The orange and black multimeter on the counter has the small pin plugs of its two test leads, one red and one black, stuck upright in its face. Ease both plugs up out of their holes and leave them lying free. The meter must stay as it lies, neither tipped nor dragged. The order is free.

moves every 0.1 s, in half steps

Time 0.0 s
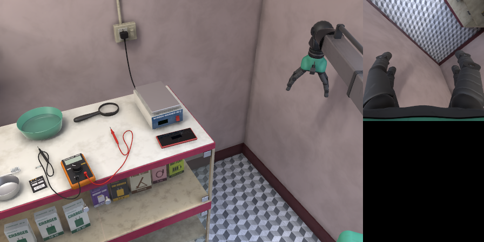C538 R629687541500600500406500535126t518426647i518574647m482574647r482426647e628626516

Rt500501500i500499500m500499500r500501500
Rt500502499i500496500m500496500r500504500
Rt500516505i500481505m500481505r500519505
Rt500533507i500479505m500479505r500521505
Rt500533506i500479504m500479504r500521504
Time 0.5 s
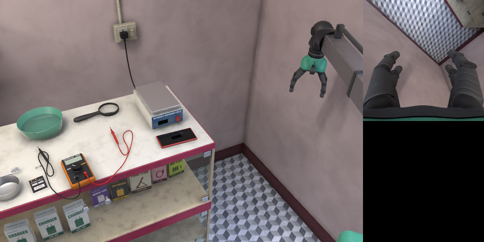C538 R629687541500600500406500535091t518449653i518556651m482556651r482444651e628626516

Rt500533502i500479502m500479502r500521502
Rt500529498i500479501m500479501r500521501
Rt500523496i500479499m500479499r500521499
Rt500517495i500479498m500481498r500519498
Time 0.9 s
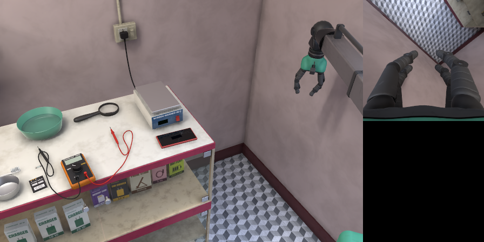C538 R629687541500600500406500535038t518481652i518535652m482535652r482465652e628626516

Rt500511495i500480496m500486497r500514497
Ri500481496m500490497r500510497
Ri500485496m500492496r500508496
hold
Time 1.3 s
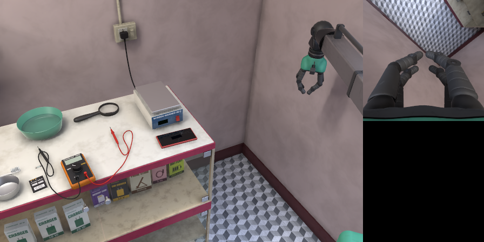C538 R629687541500600500406500535003t518492647i518511647m482518648r482482648e628626516

hold
R500496500
R500486500e500486500
R500478500e500478500
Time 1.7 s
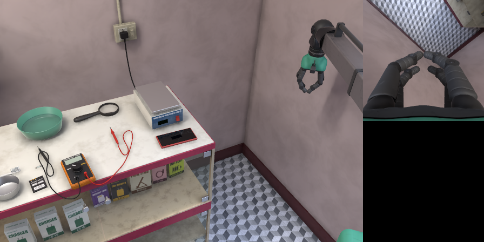C538 R629686541500600500406500535000t518492647i518508647m482517647r482483647e628625516

R500482500e500482500
hold
hold
hold
hold
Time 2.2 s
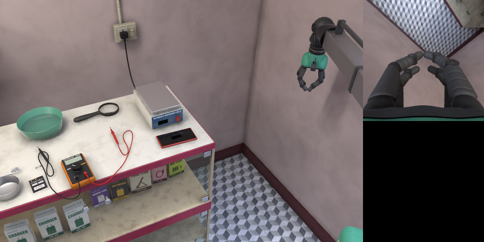C538 R629684541500600500406500535000t518492647i518508647m482517647r482483647e628622516

R484500492500506500500
R465500482500514500500
R438500467500524500500
R414500456500534500500
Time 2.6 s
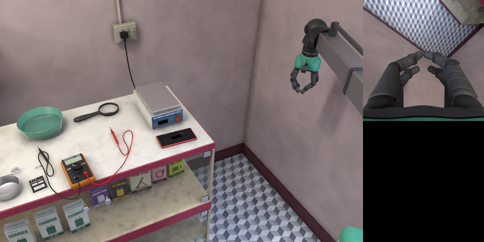C538 R618684536500600500412500547000t518492647i518508647m482517647r482483647e621622512

R394500446500542500500
R384500441500546500500
R382500441500546500500
R383500442501546502500
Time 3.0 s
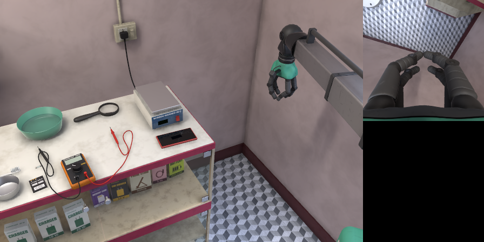C538 R593684523501600500433500575000t518492647i518508647m482517647r482483647e599622500

R383500442500548503500
R383500442498548501500
R384500444500548500500
R386500443501548502500
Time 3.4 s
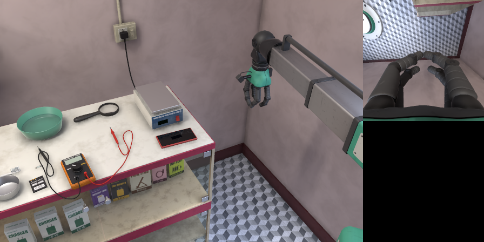C538 R566684510500600501465499594000t518492647i518508647m482517647r482483647e576622488

R386500443500546503500
R386500443498546501500
R387500444498548501500
R387500444500548503500
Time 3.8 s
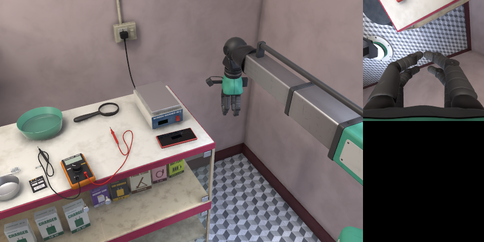C538 R541684498500600500500500600000t518492647i518508647m482517647r482483647e554622476

R387500444501548502500
R388500443500548500500
R391500443498546501500
R391500443500546503500
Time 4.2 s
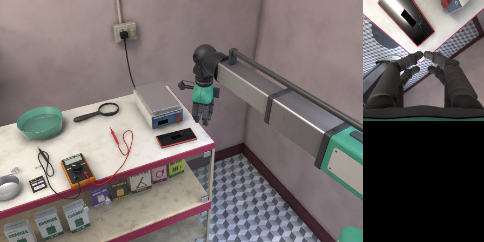C538 R516684485500600501536499593000t518492647i518508647m482517647r482483647e532622465

R391500443500548503500
R391500443498548501500
R391500443500548500500
R393500442500546500500
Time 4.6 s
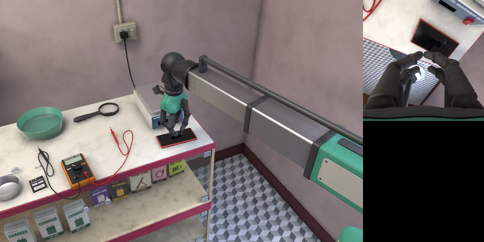C538 R491684473500600501567499574000t518492647i518508647m482517647r482483647e510622454

R394500441500546503500
R393500442500548503500
R394500441498548501500
R393500439498548501500
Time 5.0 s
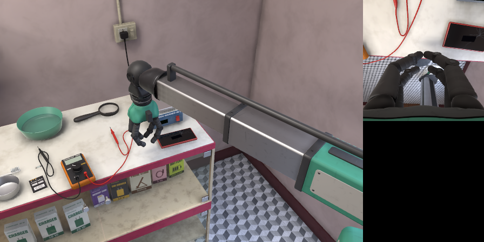C538 R467684460500600501589500545000t518492647i518508647m482517647r482483647e489622443

R393500439501546502500
R395500438501546502500
R396500440498548501500
R396500440498548501500
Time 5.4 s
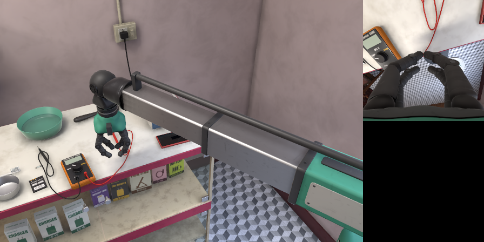C538 R447684448499600501599500515000t518492647i518508647m482517647r482483647e467622432

R404500443498544501500
R416500449500538503500
R439500462500528503500
R462500474500516500500
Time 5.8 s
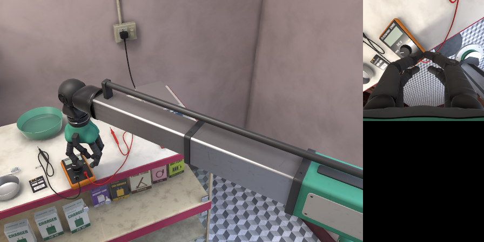C538 R428684437499600501599501487000t518492647i518508647m482517647r482483647e450622423

R483500491500508500500
R496500498
hold
hold
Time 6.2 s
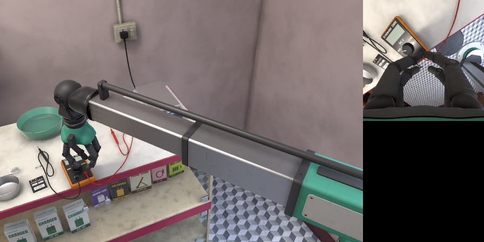C538 R426684435499600502599501483000t518492647i518508647m482517647r482483647e448622421

R496500511
R495500519
R497500515
hold
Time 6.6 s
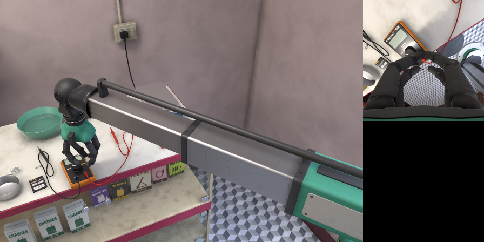C538 R425684438499600501599501483000t518492647i518508647m482517647r482483647e447622424

hold
R498500501498498501500
R498500504
R500500503
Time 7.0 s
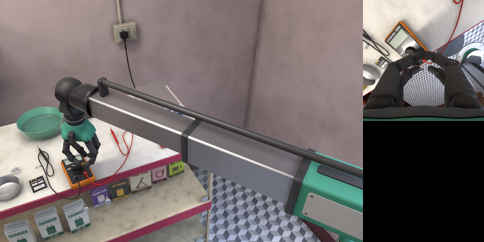C538 R425684439498600501599502484000t518492647i518508647m482517647r482483647e447622425

hold
hold
R500504500
R500518500e500518497
R500536500e500534497
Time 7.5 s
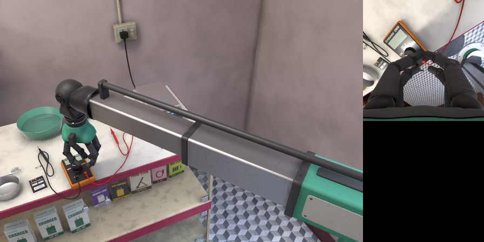C538 R425686438498600501599502484000t518492647i518508647m482517647r482483647e447624425

R500546500e502544499
R500544500e502544499
R500532500e502532499
R500516500e502516499
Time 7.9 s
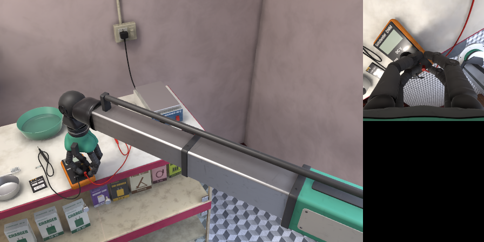C538 R425695439498600501599502484000t518492647i518508647m482517647r482483647e447633425

hold
R500498500
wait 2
Rt500504500i500496500m500495500r500505500
hold
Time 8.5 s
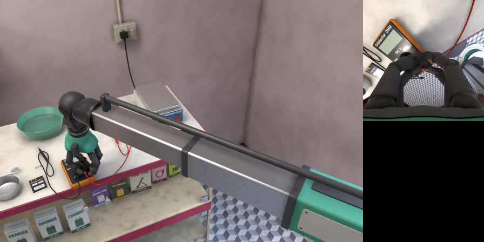C538 R425695438498600501599502484000t518493647i518507647m482515647r482485647e447633425

Rm500495500r500505500
Rm500495500r500505500
Rm500495500r500505500
Rt500506499i500493499m500495500r500501500
Rt500506497i500492496m500494497r500506497
Rt500517491i500477487m500479489r500522489
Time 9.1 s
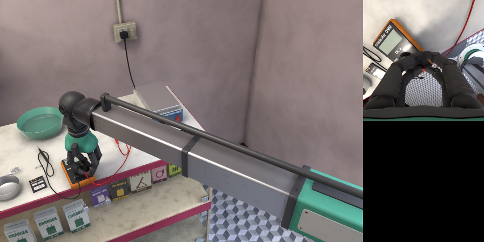C538 R425695438498600501599502484000t518495648i518507648m482510647r482489647e447633425

R500500500501506502500t500528482i500461473m500464476r500537476
R502500499503520500500t500535474i500453460m500455464r500546464
R506498498503530500500t500534475m500455464
R506500498501532502500
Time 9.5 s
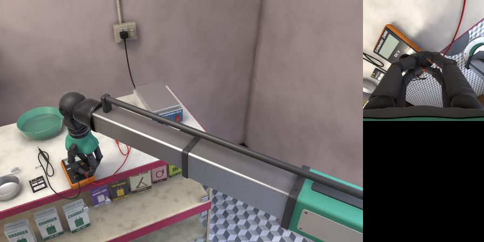C538 R426695438498600503595503468000t518497646i518506647m482509646r482491646e448633424

R504500499501526502500r500544465
R502500499501514502500
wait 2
Rt500522486i500464475
Rt500489499i500505500
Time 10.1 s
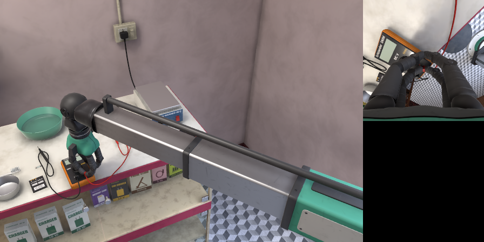C538 R426695438497600503592504460000t518497646i518506647m482509646r482491646e449633423

Rt500482501
Rt500480502i500506500
Rt500476502
Rt500476500
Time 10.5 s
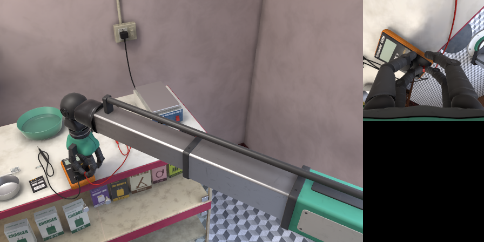C538 R426695438497600503592504460016t518478648i518510647m482509646r482491646e449633423

Rt500479499
hold
hold
hold
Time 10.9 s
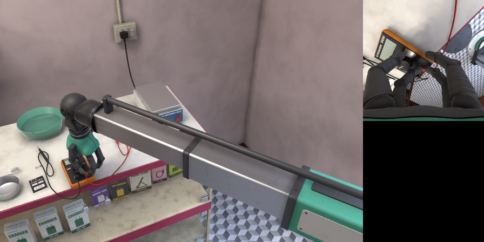C538 R426695438497600503592504460041t518454647i518511647m482509646r482491646e449633423

hold
R500500500498500497500
R501500502495502497500
R500500503492502496500
R500498503491502495500
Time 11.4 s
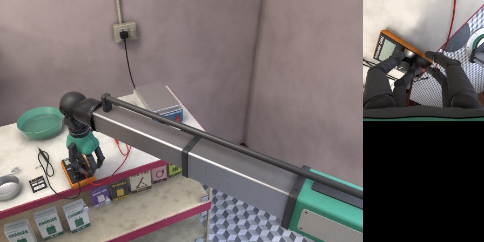C538 R426695438500600500591500459041t518454647i518511647m482509646r482491646e447633425

R498498501489500493500
R498498501488500494500
R498498501488500494500
R498500501488500494500
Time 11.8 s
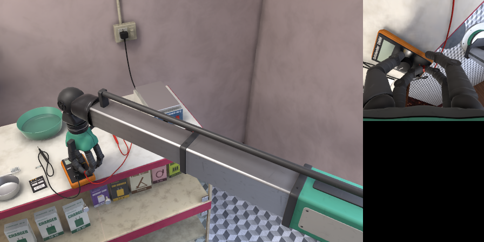C538 R426694439503600493591494459041t518454646i518511647m482509646r482491646e445633430

R498500501487500493500
R500498500484500490500
R498498501484500490500t500499502
R498496501483500491500
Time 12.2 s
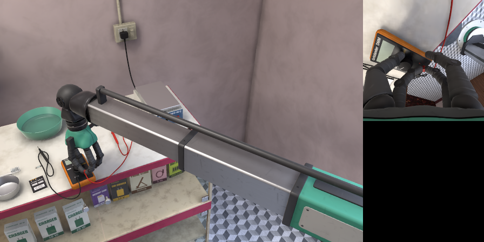C538 R426694439506599487591489459041t518454646i518511647m482509646r482491646e443633434

R498496501485500491500t500499503
R498498501487500490500
hold
Rt500501498
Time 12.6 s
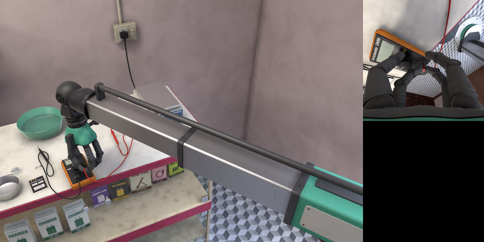C538 R426693439508598482590485460041t518454648i518511647m482509646r482491646e441633437

R499502498
Rt500501497
hold
Rt500501502
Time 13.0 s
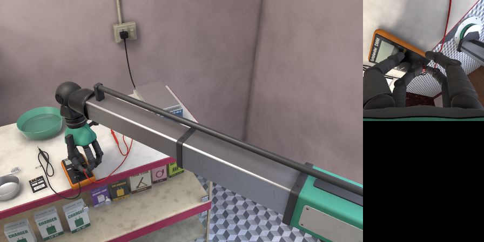C538 R426693439509598481590484460041t518454644i518511647m482509646r482491646e441634437

R500488500t500501504e492490509
R499474498e495476507
R499468498t500500501e495470507
R502474499e498476504
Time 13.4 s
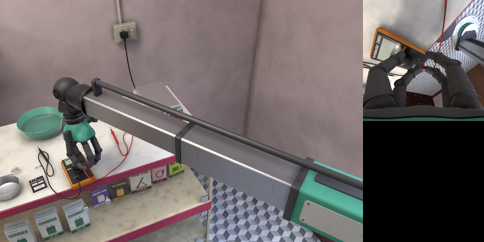C538 R426689439511597479590481461041t519455648i518511647m482509646r482491646e440629438

hold
R498498501
hold
hold
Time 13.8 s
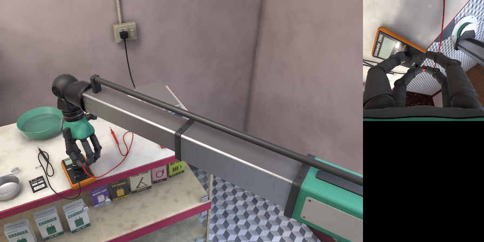C538 R426688439511597478590481461041t519454647i518511647m482509646r482491646e440628438

R502504506507498505500
R504508512515496509500
R506508521519492511500
R506506531520488512500
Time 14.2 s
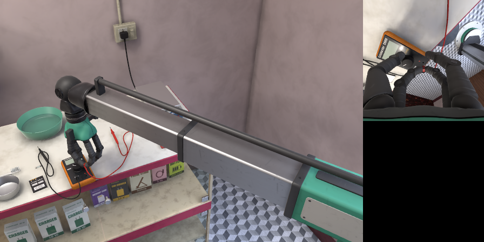C538 R426689442507599488592489463041t519454647i518511647m482509646r482491646e443628435

R508504539516486510500
R509502544511484507500
R507502548507484505500
R506500546505484503500
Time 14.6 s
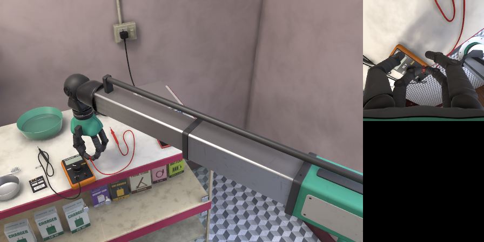C538 R428689451501600497596498473041t519454647i518511647m482509646r482491646e448628439

R506500543504486502500
R507500538504488502500
R504500528504490502500
R502500516503494500500
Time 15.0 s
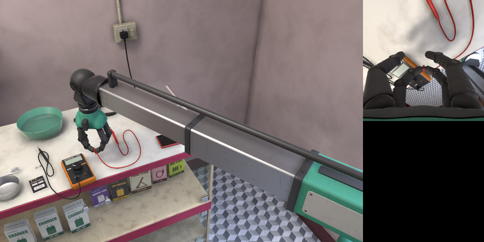C538 R430690460500600500598500482041t519454647i518511647m482509646r482491646e449628445

hold
hold
R500500500
hold
R500502500
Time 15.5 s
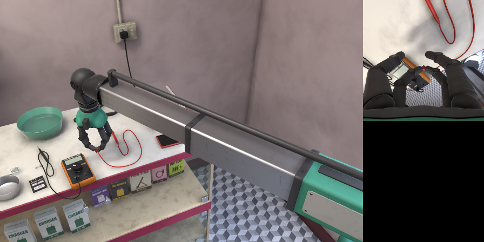C538 R430690461500600500599500483041t519454647i518511647m482509646r482491646e449628445

R500510500e501510502
R500526500e501526502
R500540500e501538502
R500544500e501544502
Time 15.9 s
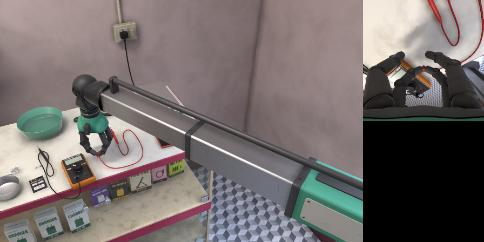C538 R430695461500600500599500483041t519454647i518511647m482509646r482491646e450633445

R500536500e501536502
R500522500e501522502
hold
hold
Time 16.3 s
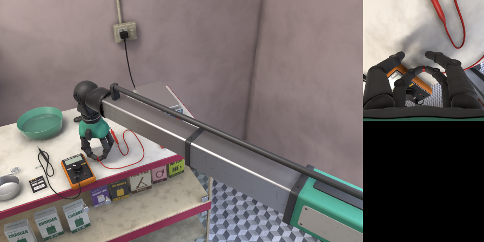C538 R430700461500600500599500483041t519454647i518511647m482509646r482491646e450639445

hold
hold
Rt500513500i500497500m500475485r500525485
Rt500524501m500509499r500492499
Rt500521502m500508499
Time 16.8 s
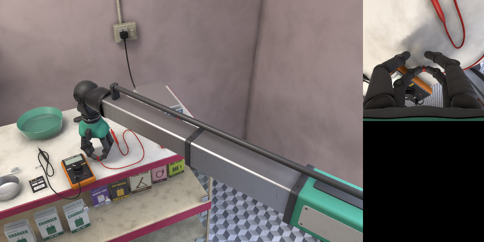C538 R430700461500600500599500483023t519471648i518509647m482512645r482489645e450638445

Rt500520500m500508498r500492498
Rt500518498m500508500r500491500
Rm500502502r500497502
Rm500499502r500500502
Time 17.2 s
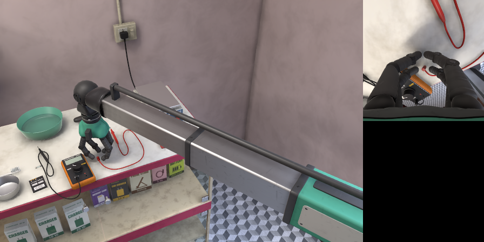C538 R430700461500600500599500483002t519491647i518508647m482519646r482481645e450638445

hold
hold
Rr500501501
hold
hold
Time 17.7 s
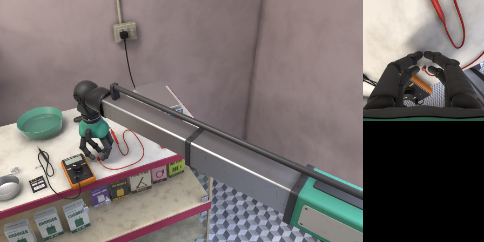C538 R430700461500600500599500483001t519492646i518508647m482517646r482483647e450638445

R500494500r500501500
R500482500e501482502
R500466500e501468502
R500454500e501458502
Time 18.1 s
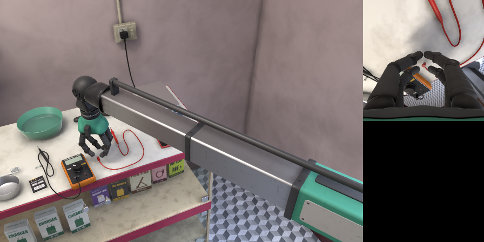C538 R430696461500600500599500483001t519492646i518508647m482517646r482483647e450634445

R500452500e501456502
R500458500e500458500
R500474500e500474500
hold
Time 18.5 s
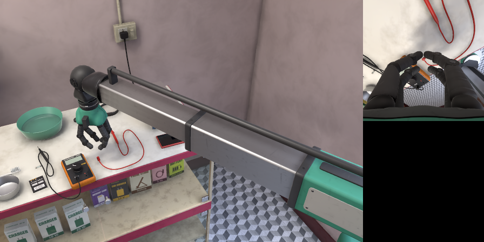C538 R430687461500600500599500483001t519492646i518508647m482517646r482484647e450626445

hold
R494502492500488500500
R489500483500474500500
R481500469500456500500
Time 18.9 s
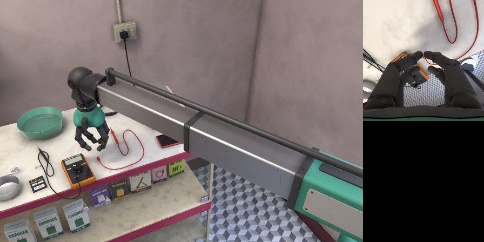C538 R428688458500600500600500497001t519492646i518508647m482517646r482484647e448626444

R475500459500438500500
R469500448501424502500
R467500442501416502500
R468500436502414499500
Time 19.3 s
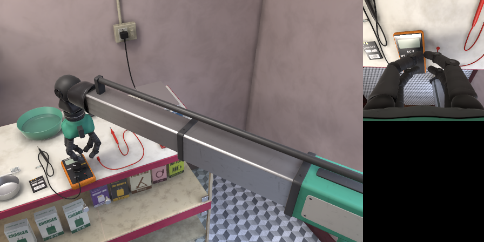C538 R421688446499600501584500554001t519492646i518508647m482517646r482484647e443626434

R470500437502416499500
R472500438502422499500
R476500447500430500500
R482500461500448500500
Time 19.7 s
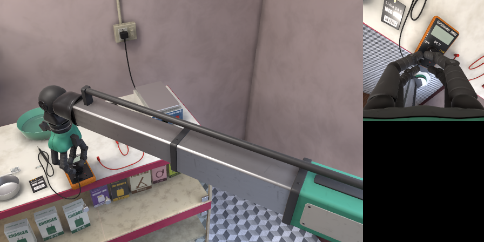C538 R415688434499600502543499590001t519492646i518508647m482517646r482484647e438626421

R491500476500468500500
R496500488500484500500
hold
hold
R500500500
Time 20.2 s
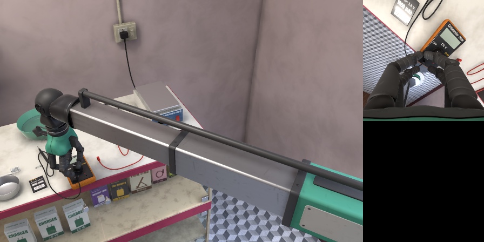C538 R414688432499600502533498594001t519492646i518508647m482517646r482484647e437626418

hold
R500510500e500510500
R500526500e500526500
R500538500e500538500
R500536500e500536500
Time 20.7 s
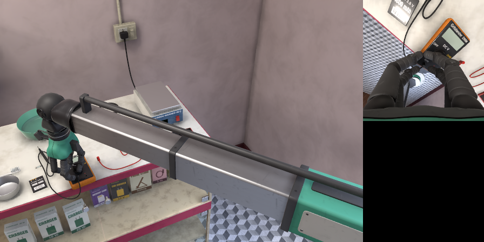C538 R414692432499600502533498594001t519492646i518508647m482517646r482484647e437631418

R500522500e500522500
hold
hold
hold
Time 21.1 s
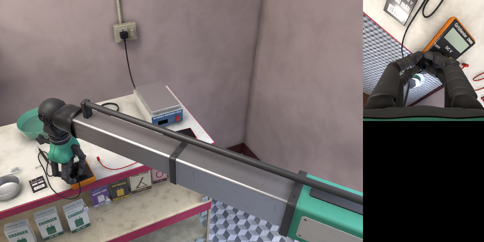C538 R414695432499600502533499594001t519492646i518508647m482517646r482484646e436634418

Rr500499500
hold
Rt500504500i500496500m500496500r500505500
Rr500505500
Ri500496500m500496500
Rm500496500r500505500
Rt500506499i500493499m500496500r500505500
Rm500495500r500505500
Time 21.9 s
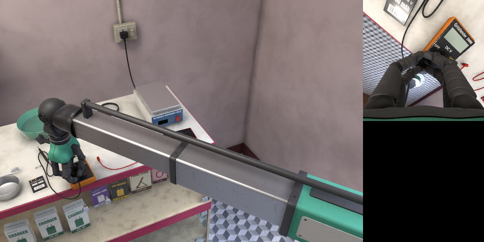C538 R414695432499600502533498594000t519495648i518507648m482512647r482489647e437634418

R500500500500496500500m500501500r500506500
R499502498500490500500t500507497i500489495m500492497r500509497
R498502497500484500500t500518490i500473485m500476488r500524487
R499502498501478502500t500528481i500459470m500461475r500538473
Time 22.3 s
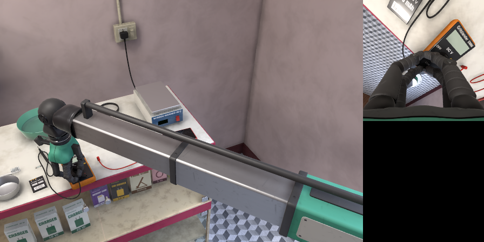C538 R414695431499600502524498597000t519496647i518506648m482511647r482491647e437634418

R499500496503476500500t500535474i500452458m500454464r500545463
R499500496503474500500r500545463
R499500496501476502500
R500500497500480500500m500455465
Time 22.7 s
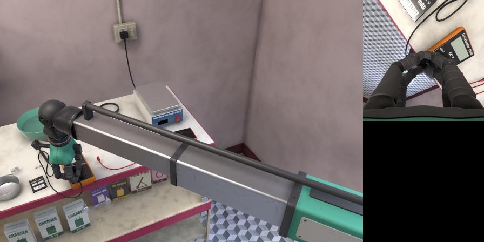C538 R414695430497600503508497600000t519497646i518506648m482510646r482492646e437634416

R502500499500488500500
hold
Rr500545464
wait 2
Rt500499498i500484490
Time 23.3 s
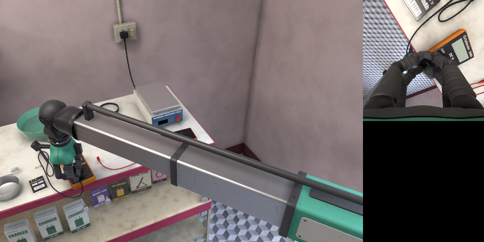C538 R414695430497600503503497600000t519497646i518506648m482510646r482492646e438634416

Rt500491500i500508499
Ri500509500
Ri500512501
Ri500514502
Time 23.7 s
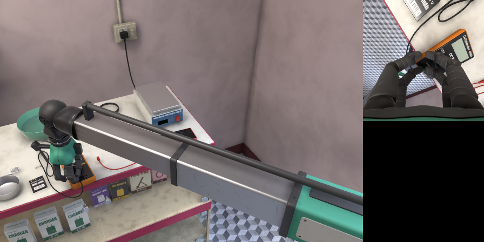C538 R414695430497600503503497600008t519489646i518513647m482510646r482492646e438634416

Ri500514501
Ri500515501
Ri500515500
hold
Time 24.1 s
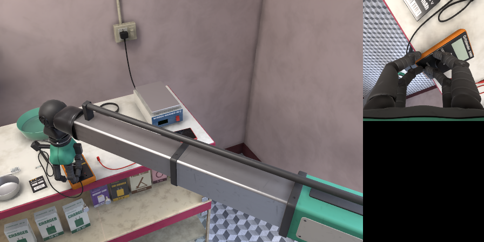C538 R414695430497600503503497600023t519489646i518527648m482510646r482492646e438634416

hold
hold
hold
Ri500511499
Ri500514499
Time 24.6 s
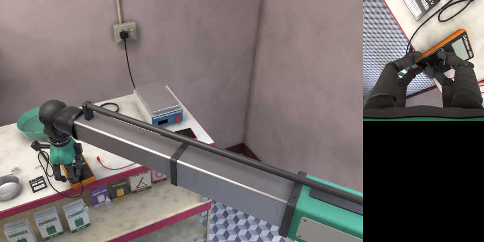C538 R414695430497600503503497600033t519489646i518537648m482510646r482492646e438634416

hold
hold
hold
hold
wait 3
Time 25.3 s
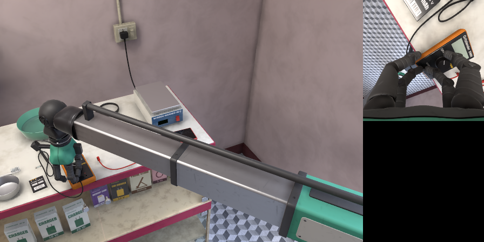C538 R414695430497600503503497600045t519488646i518549647m482510646r482492646e438634416

R500500500499498498500
R498500501496498495500
R498500501492500493500
R498500501489500493500
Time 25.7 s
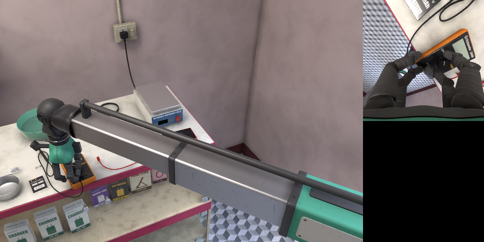C538 R414695430501600499502501600045t519489646i518549647m482510646r482492646e436634418

R498498501489500493500
R498500501491500492500
R498500501488500492500
R498500501487500490500i500499502
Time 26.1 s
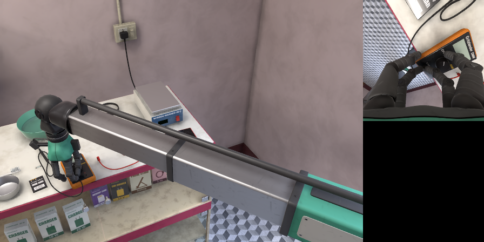C538 R414695431504600494502506600045t519489646i518549645m482510646r482492647e433634422

R498498501484500490500i500498503
R497496500483500488500i500496504
R497496500483500488500i500493504
R497498500483500488500
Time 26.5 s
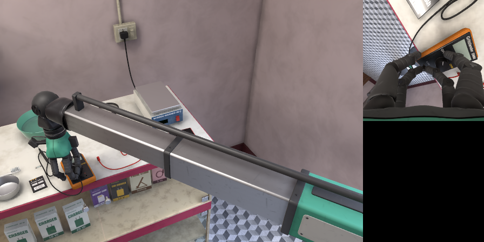C538 R414694431509599489503511599045t519488646i518549646m482510646r482492646e429633425

R499498498483500488500
R499500498484500490500
R500500497
Ri500502502
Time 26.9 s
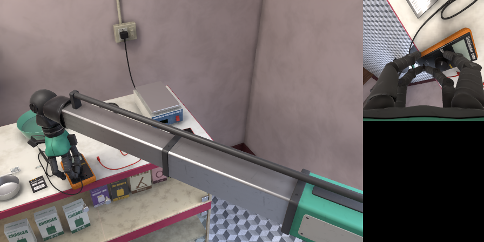C538 R414693431512598486503513599044t519488646i518548646m482510646r482492646e427634428

Ri500503502
hold
Ri500500503
Ri500497504
R499490498i500493504e495492519
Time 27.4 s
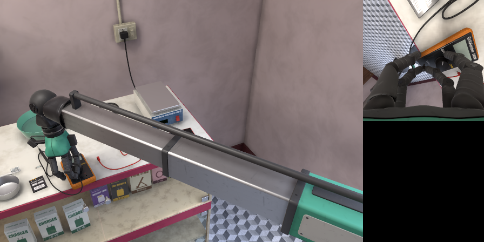C538 R414693431512598486503514599045t519488646i518549645m482510646r482492646e427634428

R500478497e494478518
R500468497i500500501e494470518
R502470499i500503498e494476515
R501486502493500498500
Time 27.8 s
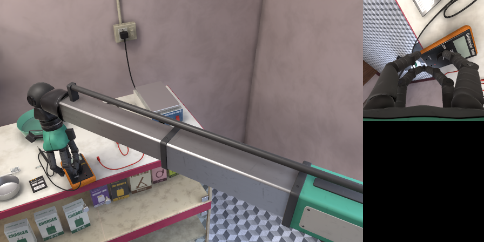C538 R414688430514597481504518598043t519488646i518548647m482510646r482492646e427629429

R498498501i500502499
hold
hold
hold
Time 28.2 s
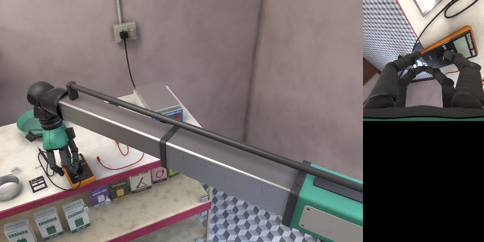C538 R414688430515597480504520598045t519489646i518549647m482510646r482492646e426628430

hold
R493502501502496509500
R483504501502488519500
R472504500503480523500
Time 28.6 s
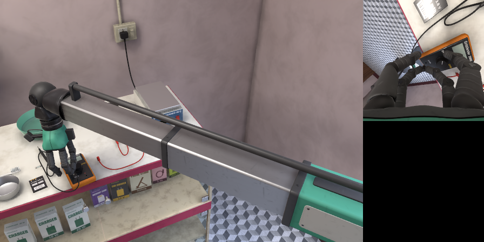C538 R411689431507598481496519598045t519489646i518549647m482510646r482492646e428628430

R460502501501472524500
R454502500502466522500
R456500502502466519500
R464500500502474512500
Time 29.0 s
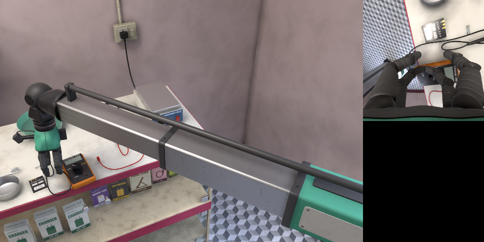C538 R401689431496598483470515594045t519489646i518549647m482510646r482492646e425628429

R477500500501484507500
hold
R499500498501498502500
R500500500
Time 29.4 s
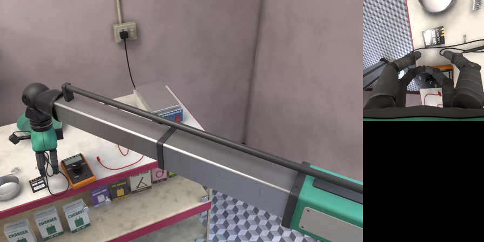C538 R399689431495598483464514592045t519488646i518549647m482510646r482492646e423628429

hold
hold
R500510500e498510501
R500526500e498526501
R500542500e499538498
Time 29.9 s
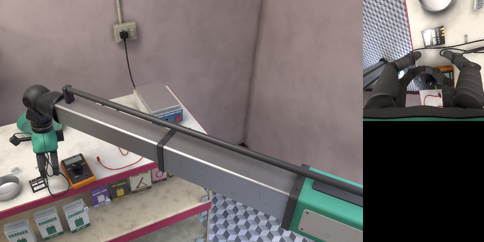C538 R399690431495599484464514592045t519489646i518549647m482510646r482492646e424631429

R500546500e498544501
R500538500e498538501
R500522500e498522501
hold
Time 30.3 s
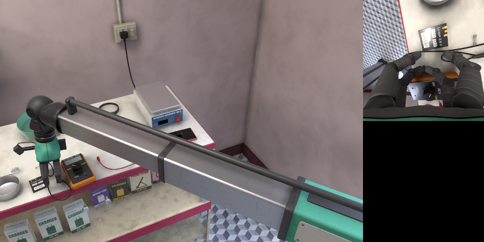C538 R399700431495599484464514592045t519489646i518549647m482510646r482492646e424639429

hold
hold
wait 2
Rm500471482r500530481
Rm500508499r500492499
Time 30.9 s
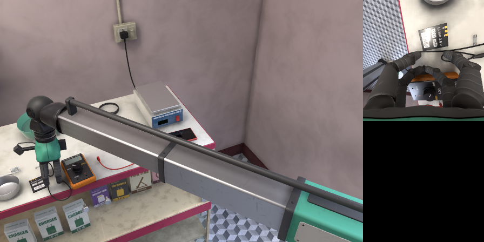C538 R399699431495599484464514592045t519489646i518549647m482510646r482492647e424639429

hold
Rm500508499r500492499
Rm500510500r500489500
Rm500504501r500495501
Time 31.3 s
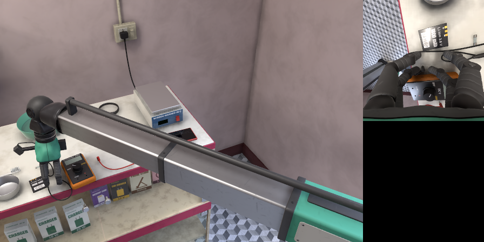C538 R399699431495599484464514592045t519488646i518549647m482518645r482483645e424639429

Rm500500501r500498501
Rm500498501r500502501
Rm500498501
hold
hold
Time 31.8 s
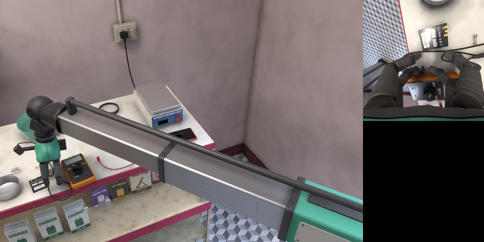C538 R399699431495599484464514592045t519488646i518549647m482519646r482482646e424639429

Rm500499500
R500492500e498492501
R500478500e498478501
R500462500e498464501
R500450500e500458503
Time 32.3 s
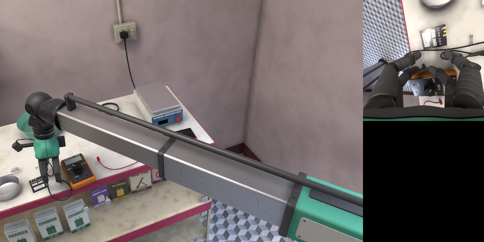C538 R399695431495599484464514592045t519488646i518549647m482518646r482482646e424634429

R500442500e499456506
R500444500e499456506
R500444500e500458503
R500444500e498458501
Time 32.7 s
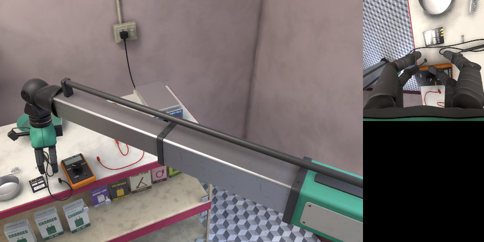C538 R399685431495598483464514592045t519488646i518549647m482518646r482482646e424624429

R500446500e498458501
R500448500e498458501
R500454500e499458498
R500470500e498468497
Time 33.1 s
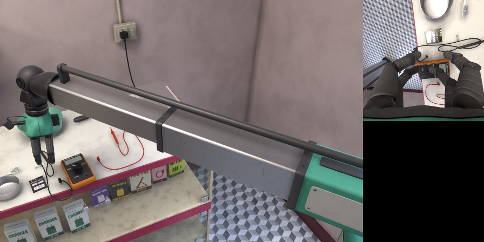C538 R399676431495598483464514592045t519488646i518549647m482518646r482482646e424614429

hold
hold
R506502488t500492500i500486501m500505500r500495500
R514500469t500480500i500482500m500514500r500486500
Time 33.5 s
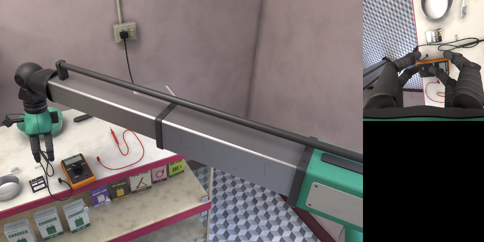C538 R399673430495599484464514592044t519487646i518547647m482519646r482482646e424613428

R523498446t500473500i500493499m500521500r500478500
R531500427t500471500i500509499m500526500r500474500
R538500419t500473500i500521500m500528500r500472500
R538500422t500475500i500526500m500528500r500472500
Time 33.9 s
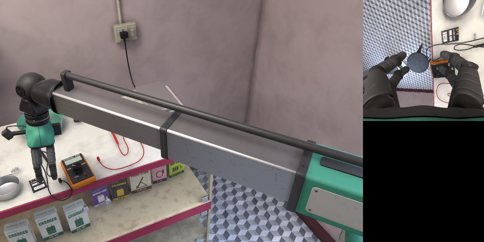C538 R406673415495599484464513592077t519453647i518546647m482545647r482454647e431613414

R527500440t500473500i500527500m500528500r500472500
R516500462t500483500i500520499
R506500482r500490499
Rt500497500i500503500
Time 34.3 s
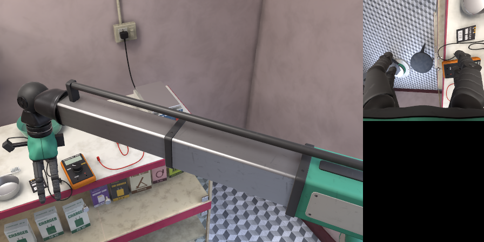C538 R410673406495599484464513593126t519428647i518574646m482573647r482427647e435613405

hold
hold
hold
hold
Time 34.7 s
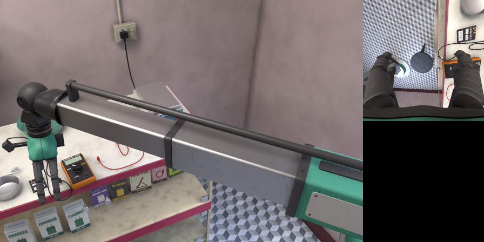C538 R410673406495599484464514592126t519426647i518574647m482574647r482426647e435613405

hold
hold
hold
hold
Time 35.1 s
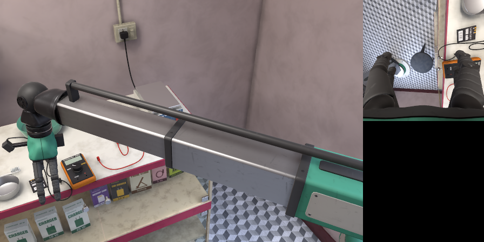C538 R410673406495599484464514592126t519426647i518574647m482574647r482426647e435613405

hold
hold
hold
hold
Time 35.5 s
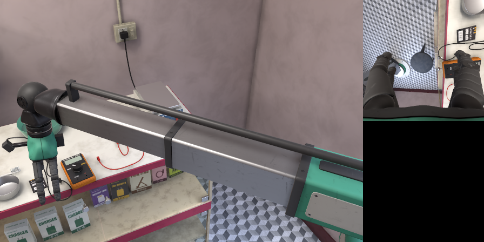C538 R410673406495599484464514592126t519426647i518574647m482574647r482426647e435613405

done
